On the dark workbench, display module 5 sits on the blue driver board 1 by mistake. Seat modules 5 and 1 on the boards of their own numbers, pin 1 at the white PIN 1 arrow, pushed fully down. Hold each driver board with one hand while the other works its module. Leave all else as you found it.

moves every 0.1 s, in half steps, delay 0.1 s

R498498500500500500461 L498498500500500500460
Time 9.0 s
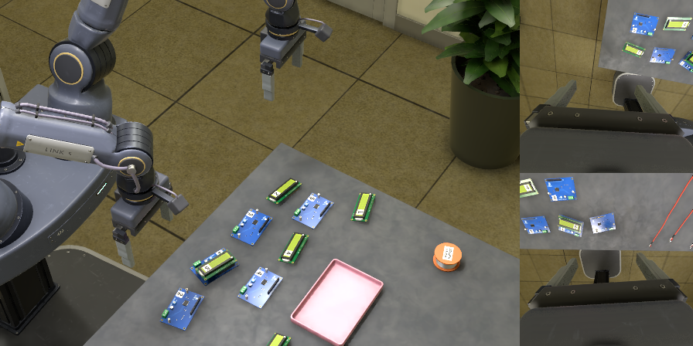C547 R444804494500600500451500413110e372715487 L506798594500600500451500413110e436716621

R498502502502498498500 L495502493500498500460
R501508504503492495500 L491508483500492500460
R507518507507484491500 L482518465500484500500
R512530510510476486500 L474528442500476500460
R517542515510466478500 L464540419500466500460
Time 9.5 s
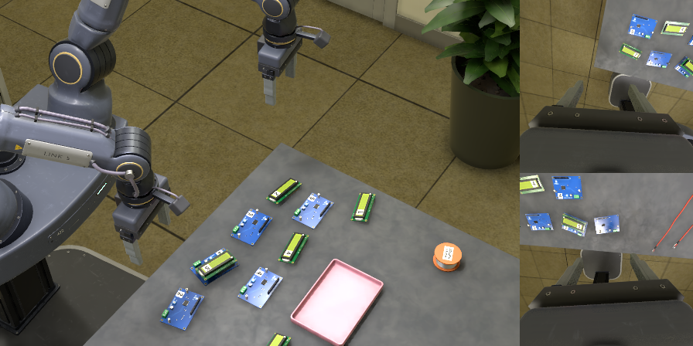C547 R445807495504600504458505409080e371716486 L504801588500600500458500409077e436716620

R519550517511460472500 L457550402500458500464
R522552521513456469500 L452554395500456498500
R524552520511456468500 L452556395500454498500
R524554520508456464500 L454556394498454500500
R522554523508456462500 L453556390498454500500
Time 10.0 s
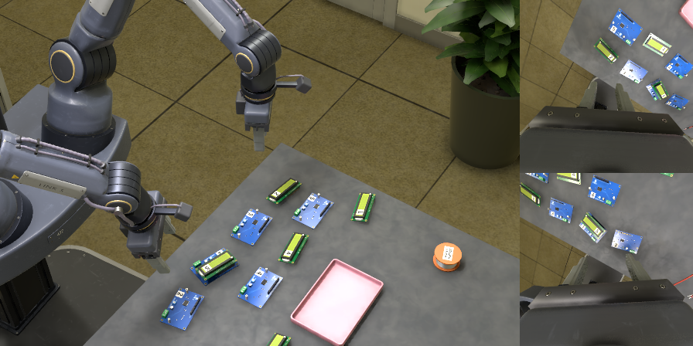C547 R451820500525595519498520402071e372719479 L493815562500600501495501400034e441717609

R522554521506458462500 L453556392500454500500
R522554521502458461500 L451556393500452500500
R524552520499460458500 L452556395498452498500
R522550523499462456500 L453556392498454498500
R519544519497468460500 L457550404498458500500
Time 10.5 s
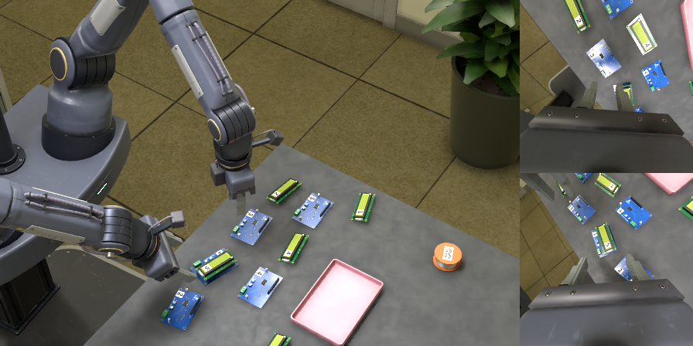C547 R458836506549579537545513412071e378737459 L479832530500600501541500409034e445724581

R517540517498474464500 L464542417498462500500
R513530514497480472500 L471532438498472500500
R508516509497488482500 L481520463500484498500
R503508506498494490500 L491510481500492498500
R501502504 L497502494498496500500
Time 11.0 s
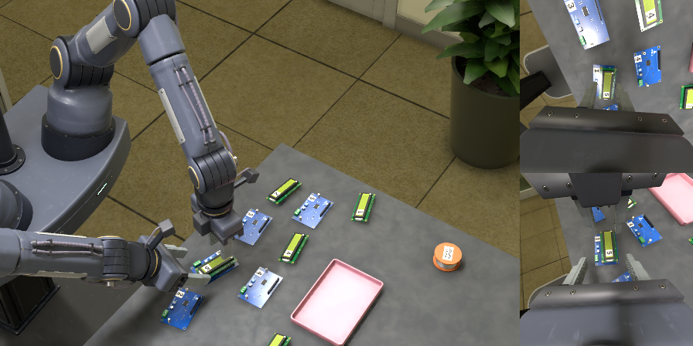C547 R462843508558568544561500420071e379751449 L473840515500600501560500420034e443730566

hold
L498498502
hold
hold
hold
L499498504
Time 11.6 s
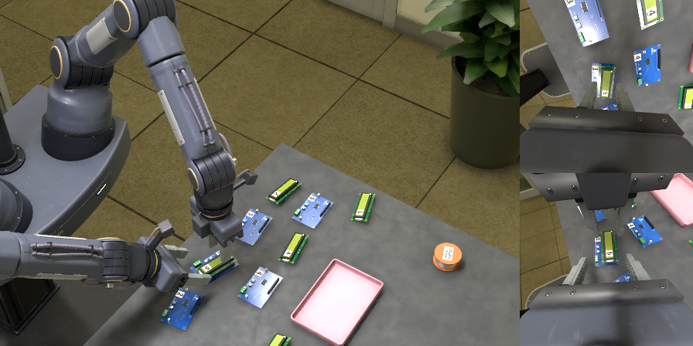C547 R462843509558568544561500420071e379752449 L473840515500600500561500421034e443730567

hold
hold
hold
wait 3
R510510510 L500512502
R522522521 L500526502
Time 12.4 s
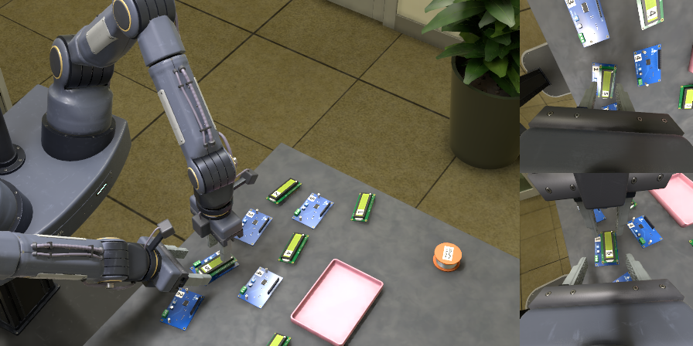C547 R462844509558568544560500420071e379752449 L473840515500600500561500421034e443730567

R526528524 L502532502
R524526520 L502530502500500498500
R517518515 L500522502
R510514512 L498516502
R505506507
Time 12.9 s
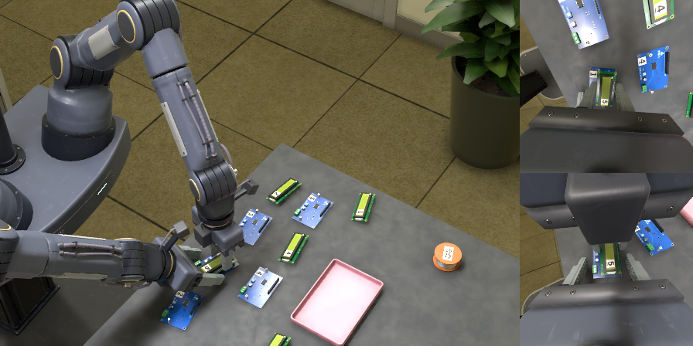C547 R468851514558568544561500420071e391756453 L473848515501600500561500421034e445734563

R503502504 L498502502
hold
R498498502500498500470 L498498502500500500475
hold
hold
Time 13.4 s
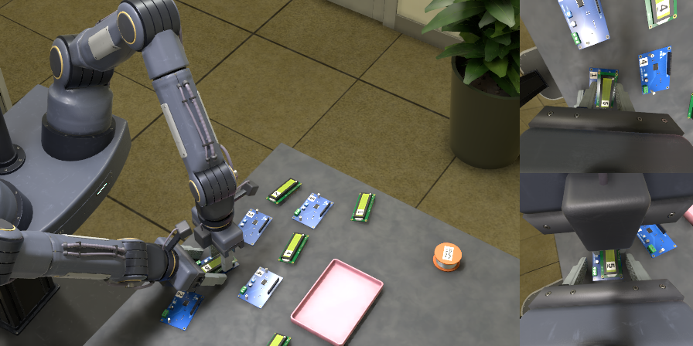C547 R469851514558568545561500421063e391756453 L473849515501600500561500421026e445734563

hold
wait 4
R498506502
R498512500
R498516500 L500496500
R498520500 L500494500
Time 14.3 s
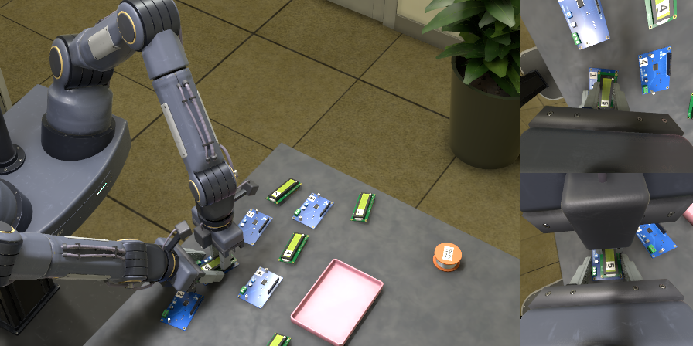C547 R469851514558567545561500421054e390758452 L473849515501600500561500421023e445734563

L500490500
L500488500
L500484500
L498480500
L498474500
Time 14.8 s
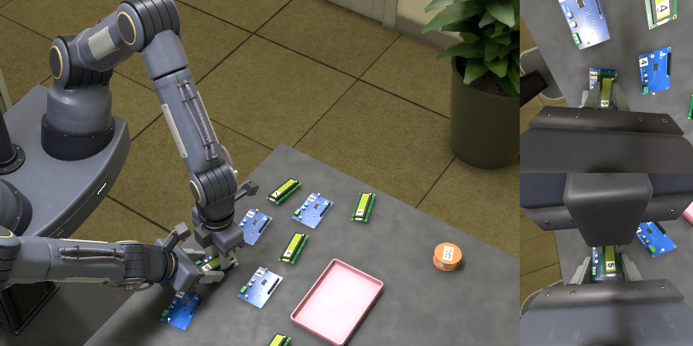C547 R469851514559566546561500421054e390758451 L473848515500600501561500421023e445734563

R498518500 L500472500
R498512500 L500482502
R498508500 L500490502
R498504500
R498500500496502503517 L498496502
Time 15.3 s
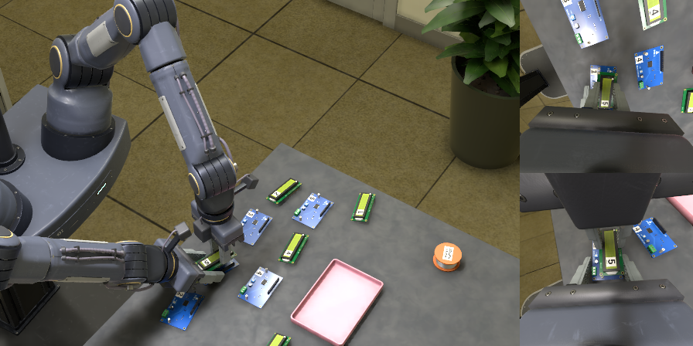C547 R469851514558567546561500421054e390758452 L473843515501600500561499421023e444731565

hold
R498498500498500500500
hold
hold
hold
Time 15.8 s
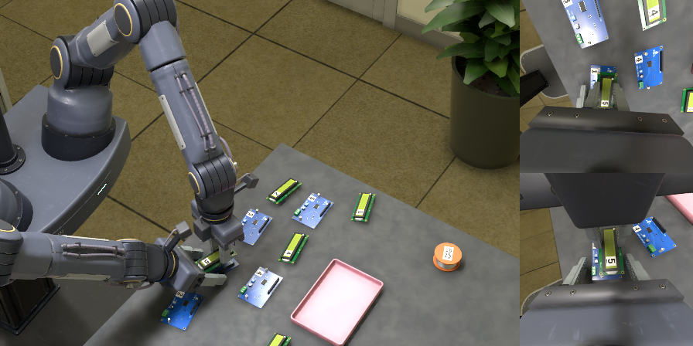C547 R468851514558568545561500421071e391756453 L473843515501600500561500421023e444731565

R493492497 L498496502
R485484492 L499490504
R472470480 L503482506
R467460473 L510476510500498500500
R482460479500494500500 L531478527500494500500
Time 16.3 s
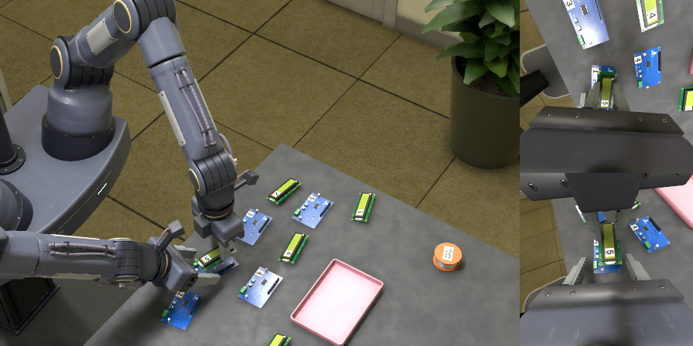C547 R464845510558568544561500421071e382753450 L474840516501600500561500421023e443730567

R510470496500490500500 L554484546500490500500
R548486522500486502500 L579494562500486500500e539506538
R581496545498482502500 L593498571500482500500
R600502562498480500500 L600502574500480500500
R602502566500482500500 L593504571500482500500
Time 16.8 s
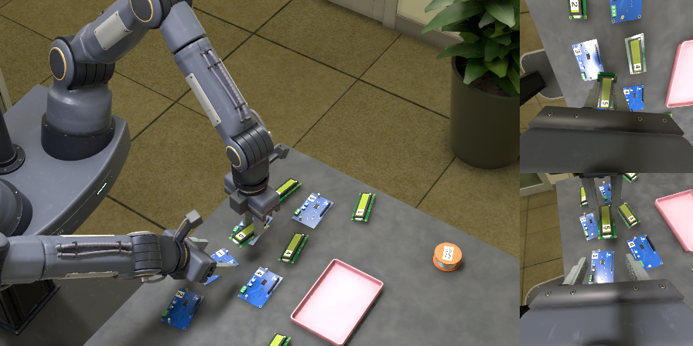C547 R478842517551569552571500430071e392760451 L495838532500600500571500430023e452731576

R607502569500482500500 L591504570500482500500
R610502573500482498500 L591502570500480500500
R605502571500482498500 L588502566500482498500
R601502566502484498500 L581502561500484498500
R575500550502488498500 L560502545500488500500
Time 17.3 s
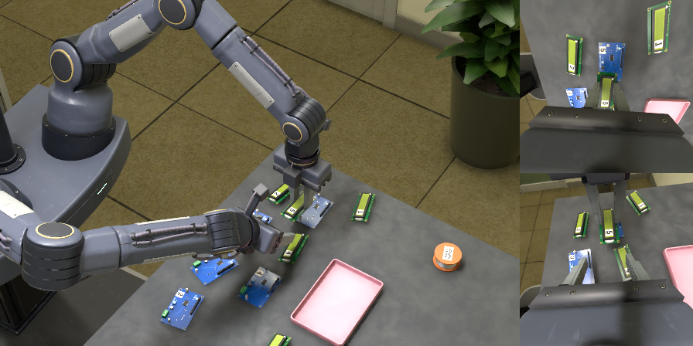C547 R504843533542569559581500442071e411773463 L517839548500600500581500441023e460736582

R546500531500494498500 L535500527500492500500
R520498513500498498500 L514498512500496498500
hold
hold
hold
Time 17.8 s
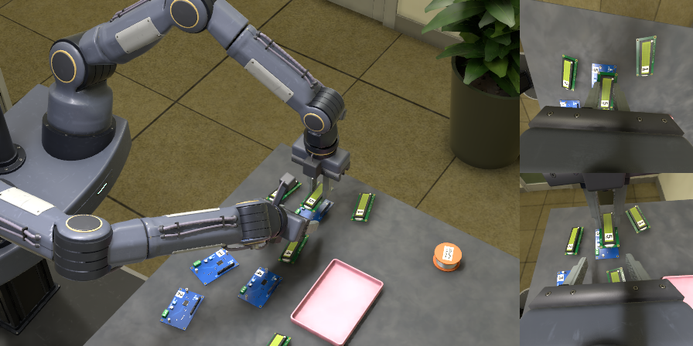C547 R513843539540568562584500446071e421781473 L524840553501600500584499446023e464740585

hold
hold
R498496498 L496498499
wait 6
R504512511 L498508500
R512524522 L498516500502500500500
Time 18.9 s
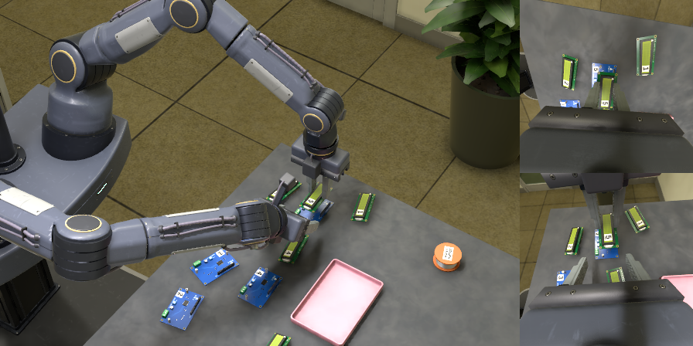C547 R513843539540568561584500446071e421780472 L524840553501600500584499446023e464740585

R515528528 L498520500
R514526524 L498518500
R511520518 L498514500
R507514515 L498510500
R501508508
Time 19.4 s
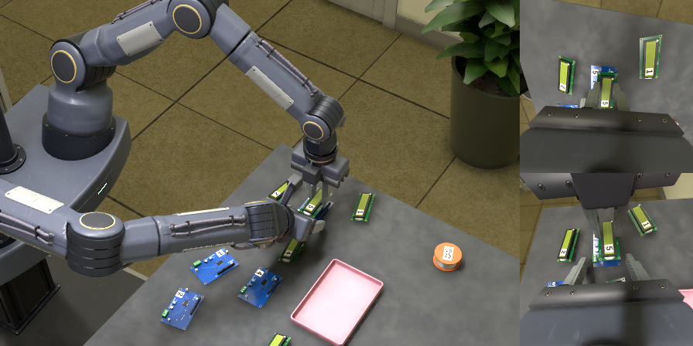C547 R517850545540568562584500446071e425787479 L524845553501600501584500446023e466742583

hold
hold
R498498500500500500470
hold
hold
hold
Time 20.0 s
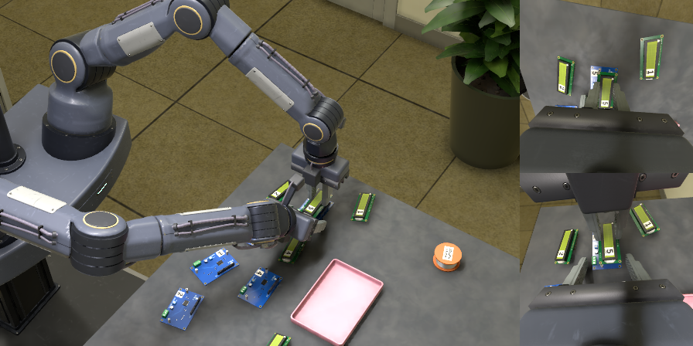C547 R517851546540568561584500446063e425787480 L524845553501600500584500446023e466743583

hold
hold
R498500500 L498500500
R498504500 L498502500
L498504498
hold
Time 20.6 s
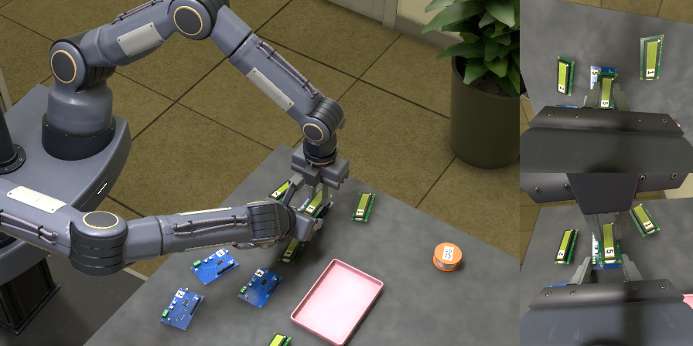C547 R517851546540568562584500446054e425787480 L524846553501600501584500446023e466743583

hold
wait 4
L498498502
L498500502
L498502502
L498504500
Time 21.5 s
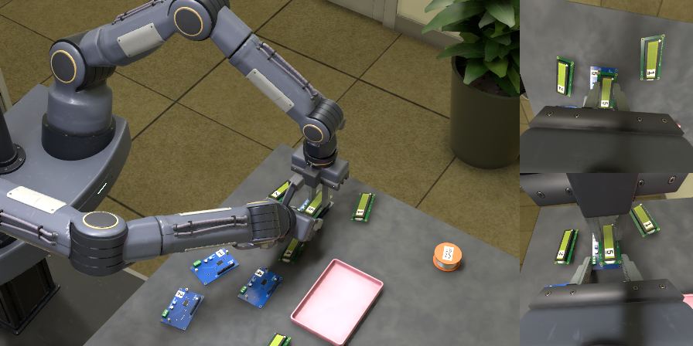C547 R517851546540568562584500446054e425787480 L524846553501600500584500446023e466743583

L498504500
L498502500
hold
hold
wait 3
L496506501
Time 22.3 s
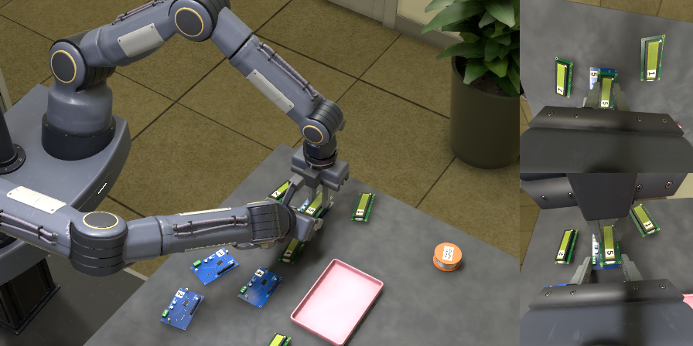C547 R517851546540568562584500446054e425787480 L524847553501600500584499445023e466743583

L496510501
L496516501500498502500
L496522501
L496530501503498504500
L496534501
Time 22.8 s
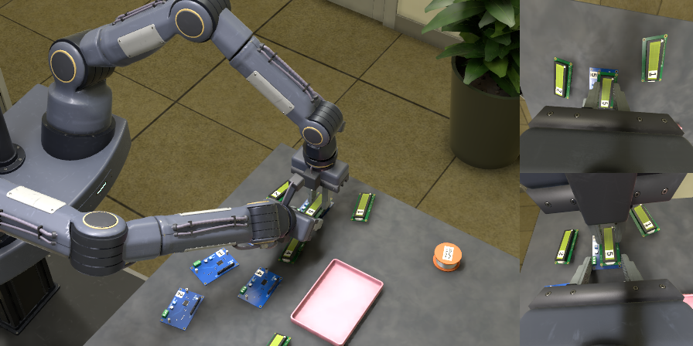C547 R517851546540568562584500446054e426788480 L524849553501600500584500446023e467745582

L498532500
hold
L496522503
L496510503
L496502501
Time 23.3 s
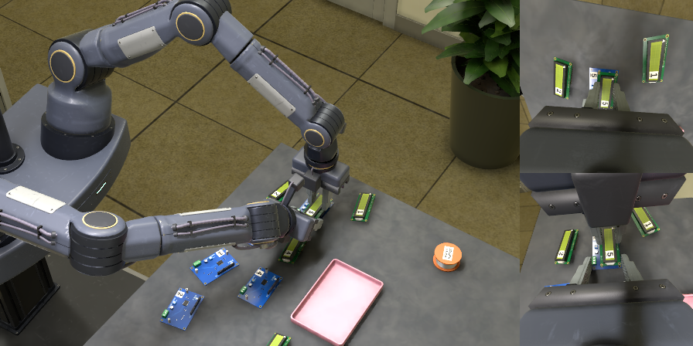C547 R517851546540568562584500446054e425788480 L524849553500600501584501446023e467745582

L496498501
L496496501
hold
L496496501498500498500
hold
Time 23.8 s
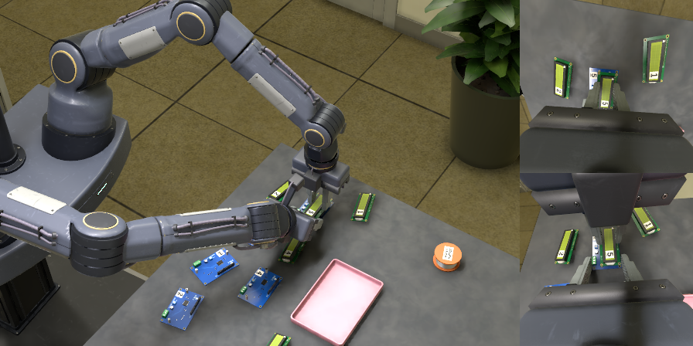C547 R517851546540568562584500446054e425787480 L524849553500600501584501446023e467745582

L498496500500500500500
R498506498
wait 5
R498502500
R498500498498502500517 L498496500500500500511
hold
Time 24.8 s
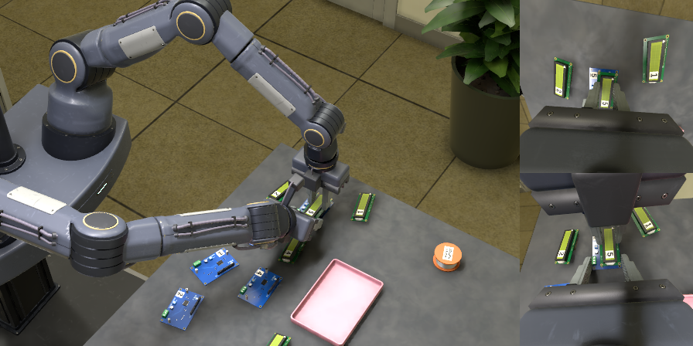C547 R517851546540568562584500446054e425787480 L524849553500600501584501446023e467745582

hold
hold
hold
R498498502
hold
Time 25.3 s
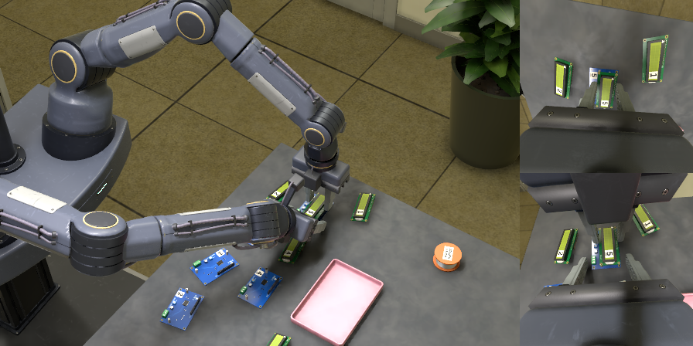C547 R517851546540568561584500445071e425787480 L524848553500600501584501446034e467745582

hold
hold
R492488491 L496490501
R484478480 L496478501
R470462465 L500460500500498498500
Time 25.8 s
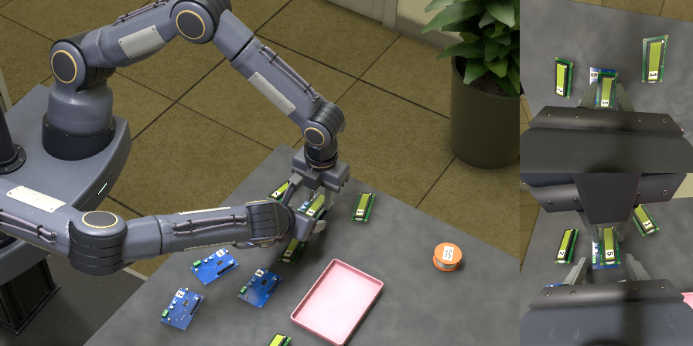C547 R516849544540568561584499445071e424785478 L524846553500600501584501446034e466743583

R453454451500502502500 L506452501497498496500
R428460437498508502500e441450427 L519460503497494492500
R405476431498514502500e424438422 L529478505496490490500
R391490429498518502500e415428431 L539494505496486489500
R381498431497520505500e411424444 L546504508493484485500
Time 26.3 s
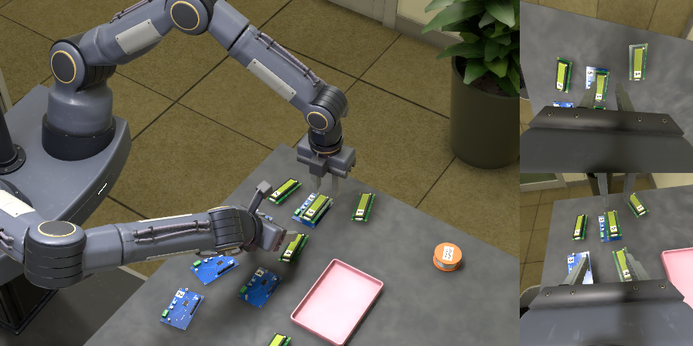C547 R496841528545570556578500437071e407768460 L530839554506600499588494452034e465741584

R381504435497520505500 L548510510491484485500
R381504435498522502500 L548508510491484485500
R383506435498522502500 L548510508493486485500
R390504440498518500500 L544508507493486485500
R415502454498514500500 L534506506494488489500
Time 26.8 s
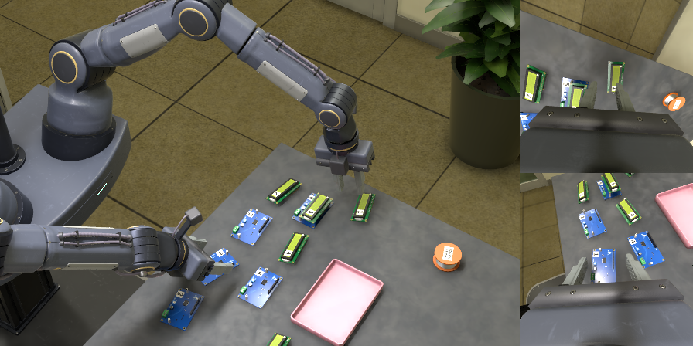C547 R466842510554572545564500423071e383751451 L543842556520598494592479466034e468745585

R444502471500510500500 L521504505495492493500
R471502487 L511502502
hold
R500498500 L500498500
hold
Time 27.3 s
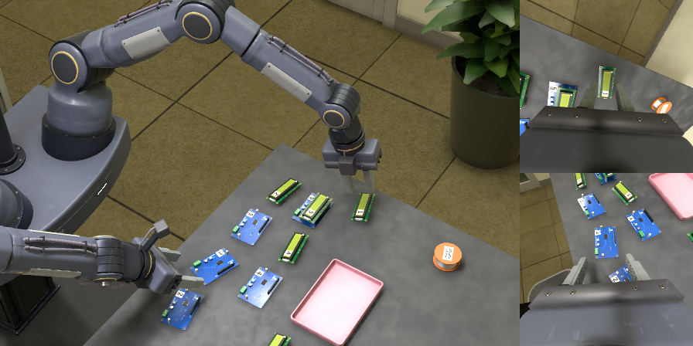C547 R458843506556572542561500421071e377748450 L546842556523597492592476470034e469746585

hold
hold
hold
hold
R498500502
L498498502
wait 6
R510512509 L502512500
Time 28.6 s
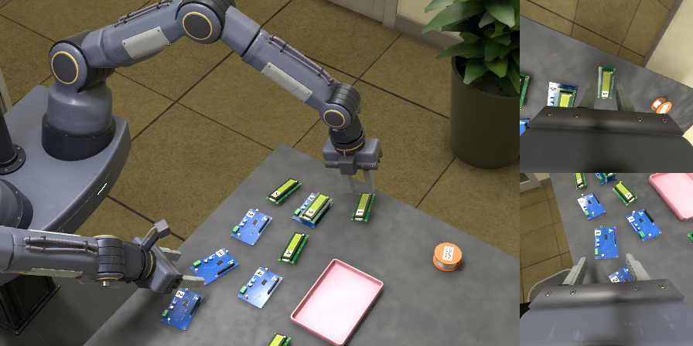C547 R458843506555572542561500421071e377749450 L547842557523597492592475470034e469747585

R519524517 L504526497
R521530519500502502500 L506532499
R519526517 L506528499
R515520514 L504522499
R512516510 L502518500
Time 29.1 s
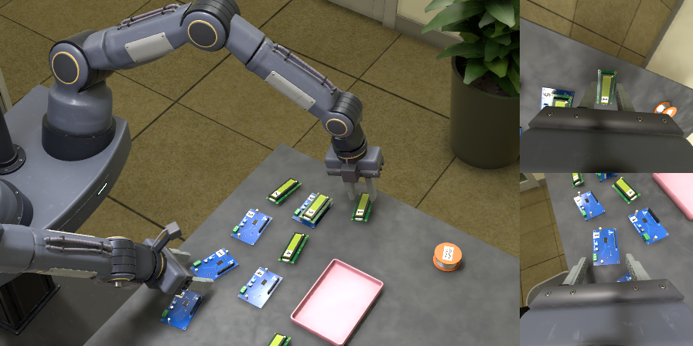C547 R463849510555572542560501420071e387751453 L548849556523597492592476470034e472752584

R505508505
R501502504 L500500500
hold
R498498500500500498470 L498498500500502500475
R498498500
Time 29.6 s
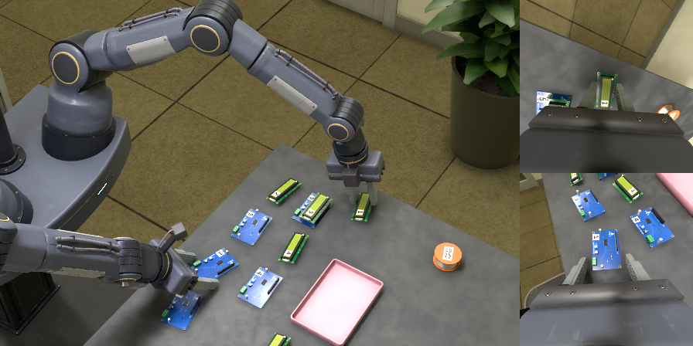C547 R465851511555572542560500420071e389752454 L549851556523597492592475470034e472753584

L498498500
hold
hold
hold
L498496500
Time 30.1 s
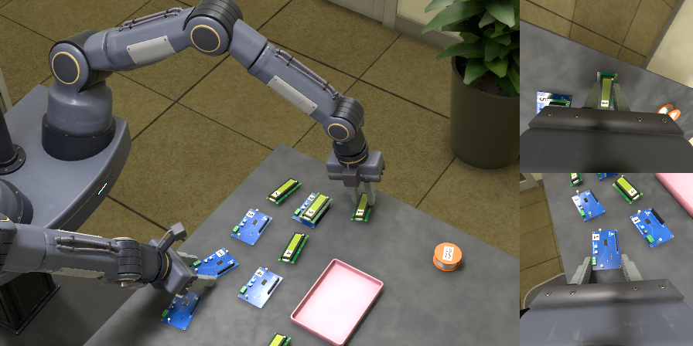C547 R465851511556572542560500420054e389752454 L549851556523597492592476469023e472753584

R498502500 L498486500
R498506500 L498474500
L494464499
L491458497
R498506500498500502500 L493472497
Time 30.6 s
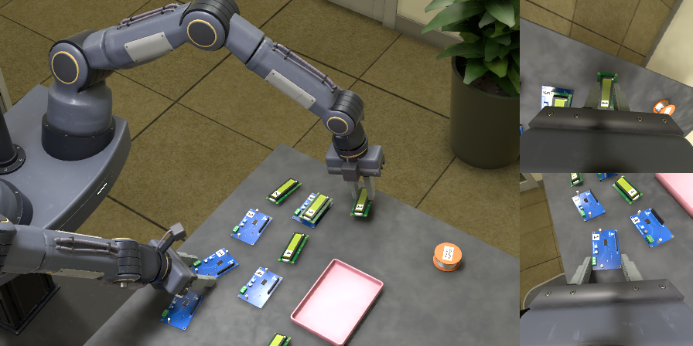C547 R465851511556571542560500420054e389753453 L548845556523597492592475469023e471750584

L496488499
hold
hold
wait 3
L498492500
L498486500
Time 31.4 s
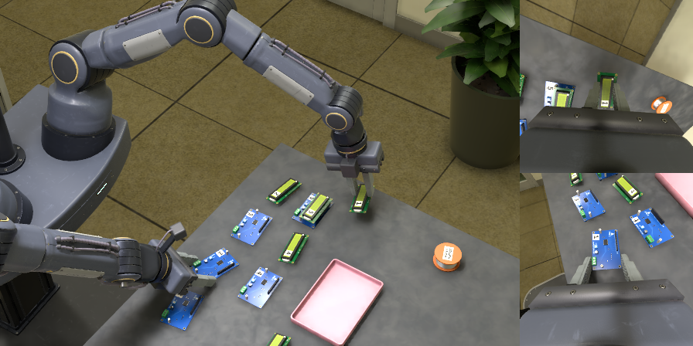C547 R465851511556572542560500420054e389752454 L547843555523597492592476469023e469748584

L496478499
L489474496502502500500
L467476485502506502500
L443480473505512503500e477468498
L416488460507518507500e470464491
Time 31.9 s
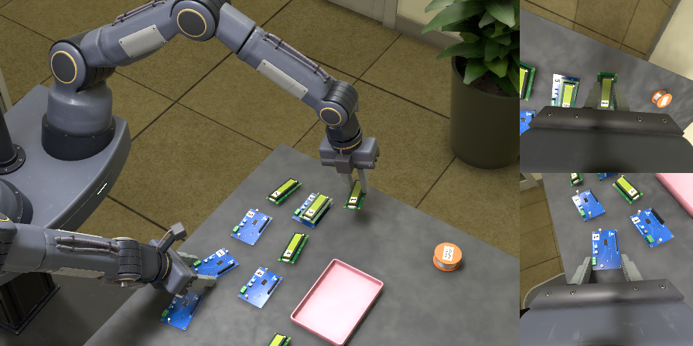C547 R465851511556572542560500420054e389752454 L541837552522597493591477464023e465742584

L396494449508524509500e462462480
L385498443508526511500e459464474
L383500443508526511500
L385500443508526511500
L383498443508528511500
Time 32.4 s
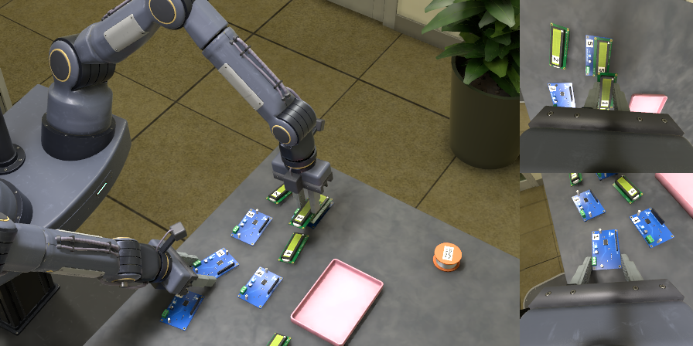C547 R465851511556572542560500420054e389752454 L512837537512599496581488443023e454732578

L383498443508528511500
L383500443506526511500
L385502443504526511500
L394504449504524510500
L413512456503520508500
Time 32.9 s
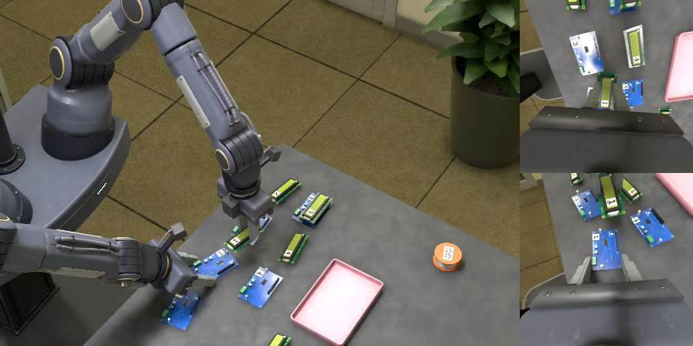C547 R465851511556572542560500420054e389752454 L482838522503600500566498424023e445728571

L437522466503514506500
L468530477501506504500
L485532486
L495524495
L498516498
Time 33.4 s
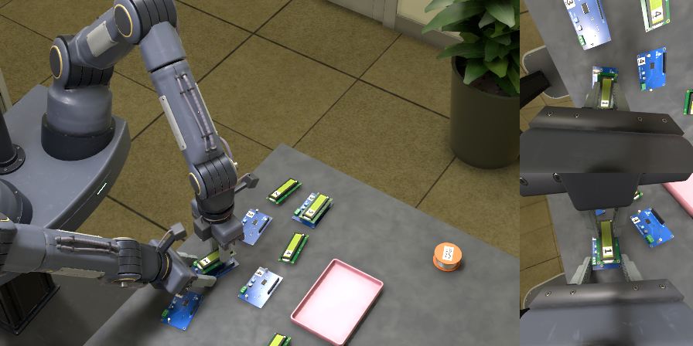C547 R465851511556572542560500420054e389752454 L473845516500600501561501421023e444732564

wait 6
L500500502
hold
hold
L500498500
hold
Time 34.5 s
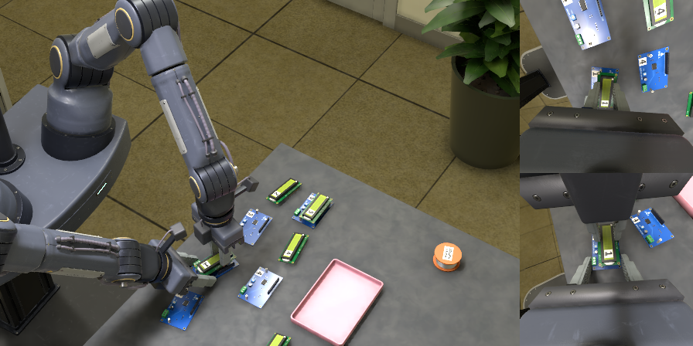C547 R465851511556572542560500420054e389752454 L473846516500600501561501421023e444732564

hold
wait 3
L500500502498500500500
L500502502
L500502502
L500504502
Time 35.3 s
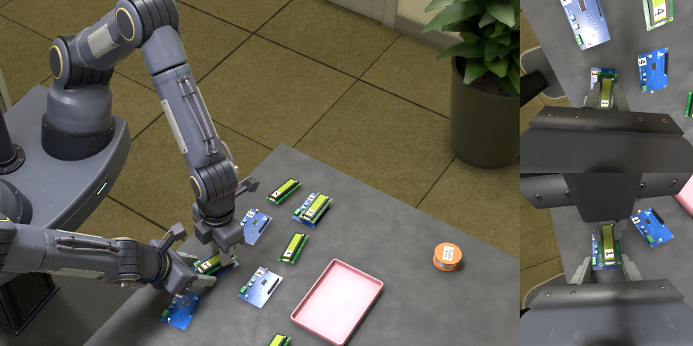C547 R465851511556572542560500420054e389752454 L473846516500600500561500421023e445733564

L500504502
hold
L498502502
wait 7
L498506502
L498510502
L496520503
L496528503
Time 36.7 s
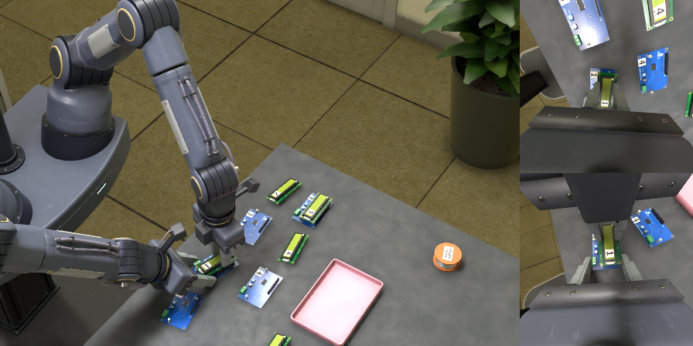C547 R465851511556572542560500420054e389753454 L474847516500600499561500420023e445733564

L498534500504500501500
L498540500
L498542500
hold
R498506502 L498532500
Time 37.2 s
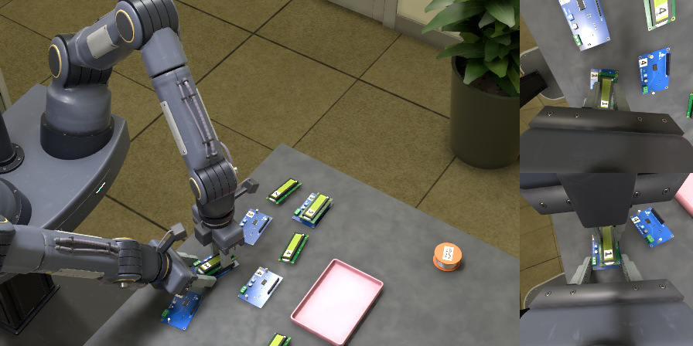C547 R465851511556572542560500420054e389753453 L473848516501600499560499420024e445733563

L498520500e511514496
L498512500e510510498
L498508500500500502500e504506497
R498506500 L498506500e501504496
Le503504495
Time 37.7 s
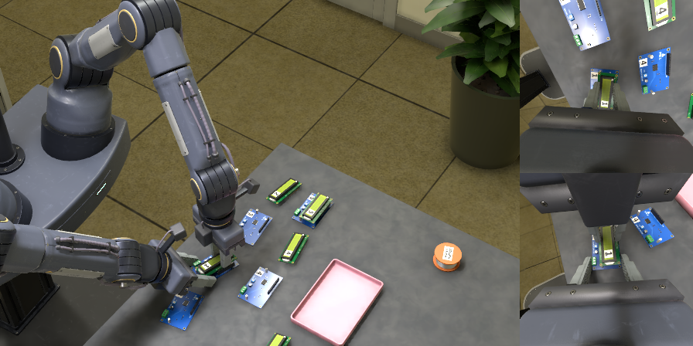C547 R465851511556571542560500420054e389753454 L473848516500600500560500420024e446734564

hold
hold
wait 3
L498500500
L498496500502500502500
L498494500507500505500
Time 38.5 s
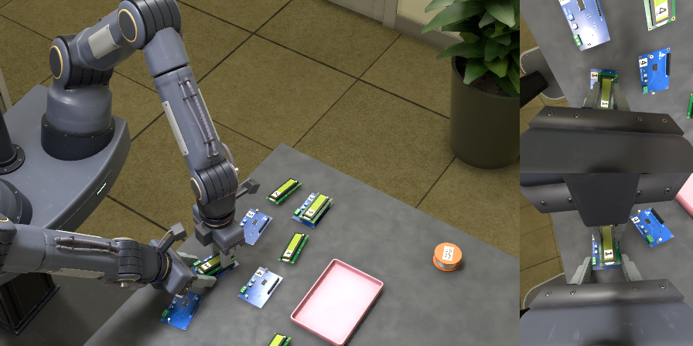C547 R465851511556572542560500420054e389752454 L474847516500600501560501420024e446734564

L498492500509500507500
L500494500512500508500
L498496500512500508500
L498498500507500505500
hold
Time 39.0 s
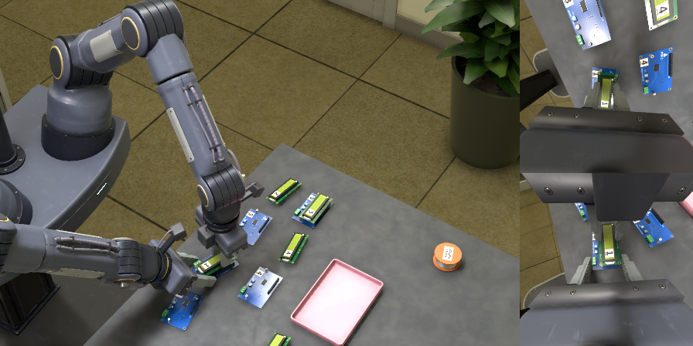C547 R465851511556572542560500420054e389752454 L473846516493599510560512421023e447737561

hold
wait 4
L500500502498500498500
L500502502
L500504502
L498504502
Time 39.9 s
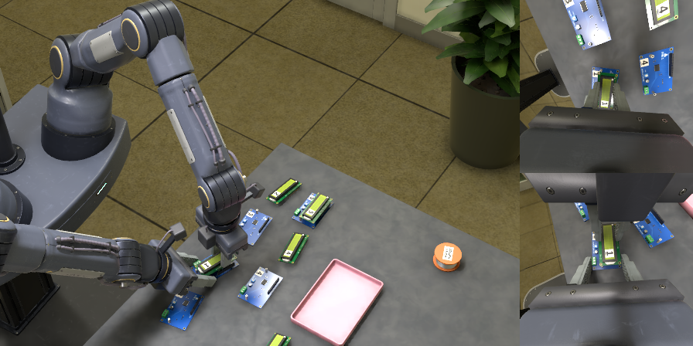C547 R465851511556572542560500420054e389752454 L473847516494599509560511421023e447737561

L498504502
hold
L498502502500500500500
L498502502
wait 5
L498506502
L498510502
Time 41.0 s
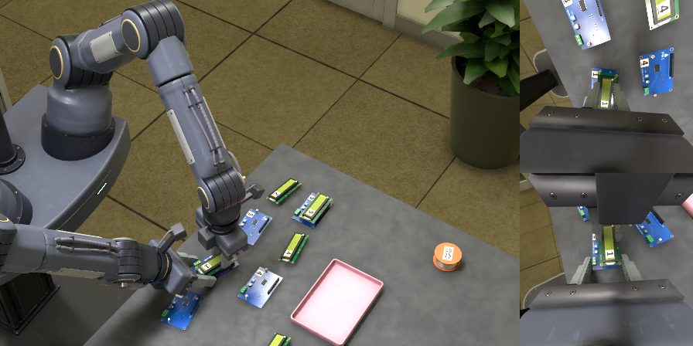C547 R465851511556572542560500420054e389752454 L474847516494599509560510421023e447737561

L498516502
L498522502
L499528504502500502500
L499532504
L499534504
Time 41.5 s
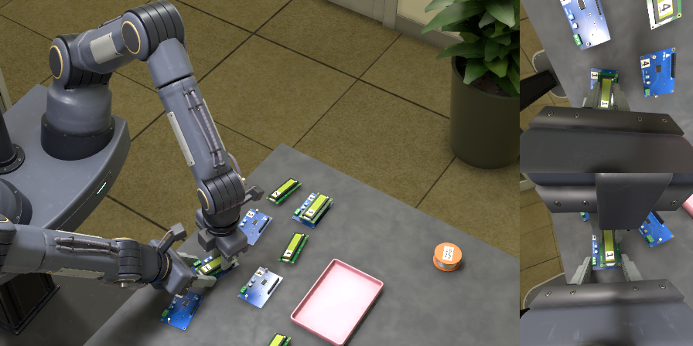C547 R465851511556572542560500420054e389753453 L473849516494599509560510421023e447738560

hold
L499522504
L499510504
L499502504
L498498502
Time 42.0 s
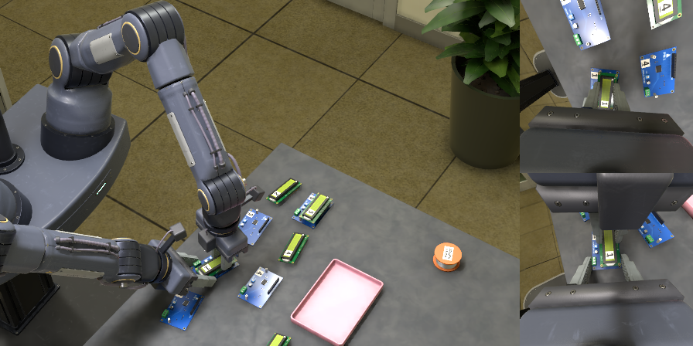C547 R465851511556571542560500420054e389753454 L473849516494599509560511421024e447738560

L498496502500500500500
hold
hold
hold
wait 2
R498504500
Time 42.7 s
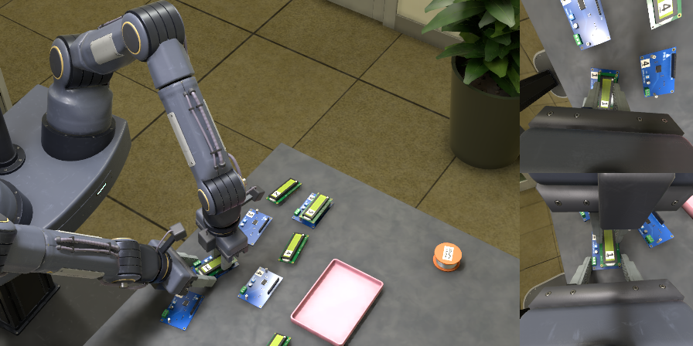C547 R465851511556571542560500420054e389752454 L473848516494599509560511421023e447737560

R498500500500500502517 L498496502500500500510
hold
hold
R498502502498500500500
hold
hold
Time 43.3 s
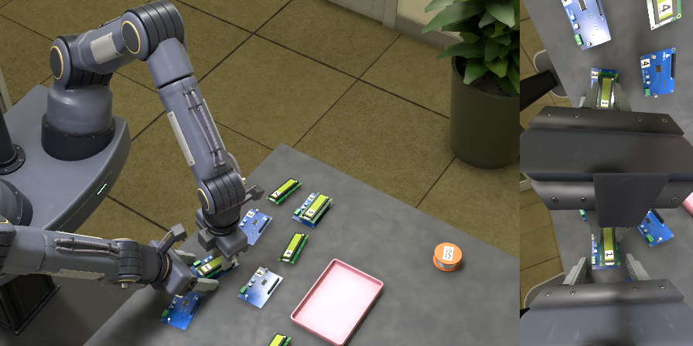C547 R465851511555572542561500421071e389752454 L473848516494599509560511421033e447737561

R498498500 L500500502500500500537
R493492497 L500492502
R486484492 L500480500
R475468484 L501456496
R465454475 L503436495
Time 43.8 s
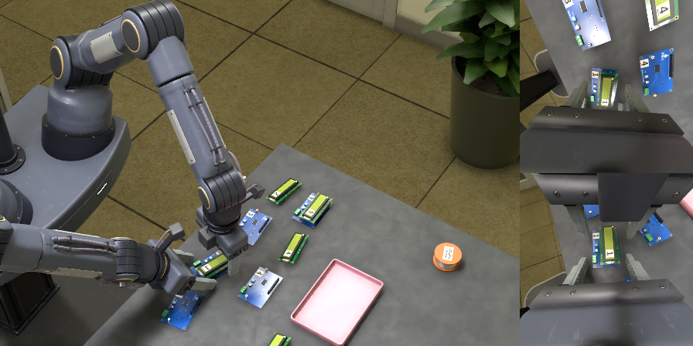C547 R463849510555572542561500420071e384750452 L474845516494599509560511421070e446735562

R454442467 L503418493
R452438466 L503416495
R459448473 L503428495
R472462480 L502448498
R486480490 L502472500
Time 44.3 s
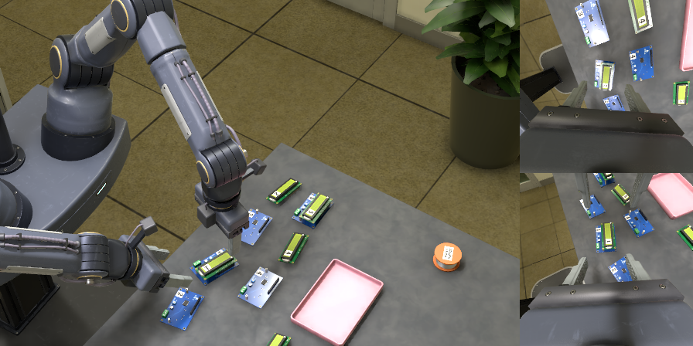C547 R452835502555572542561500420071e363745448 L475826514494599509560511421070e442729567

hold
hold
hold
R498498502
hold
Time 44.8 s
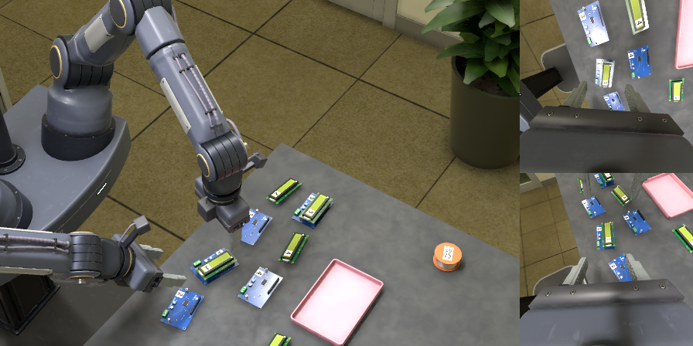C547 R451833500555572542561500420071e361745448 L475823514494599509560511421070e442728567

hold
hold
hold
hold
hold
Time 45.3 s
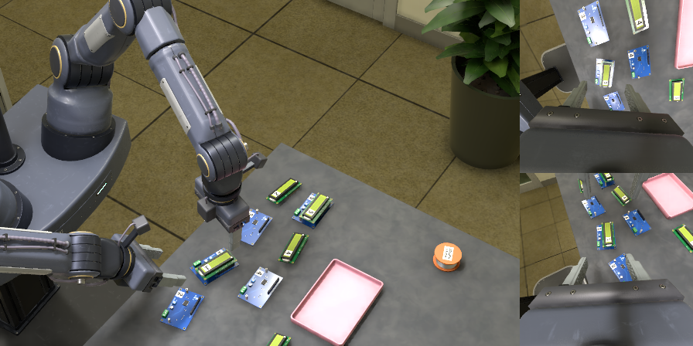C547 R451833501555572542561500420071e361745448 L475823514494599509560511421070e442728567

done
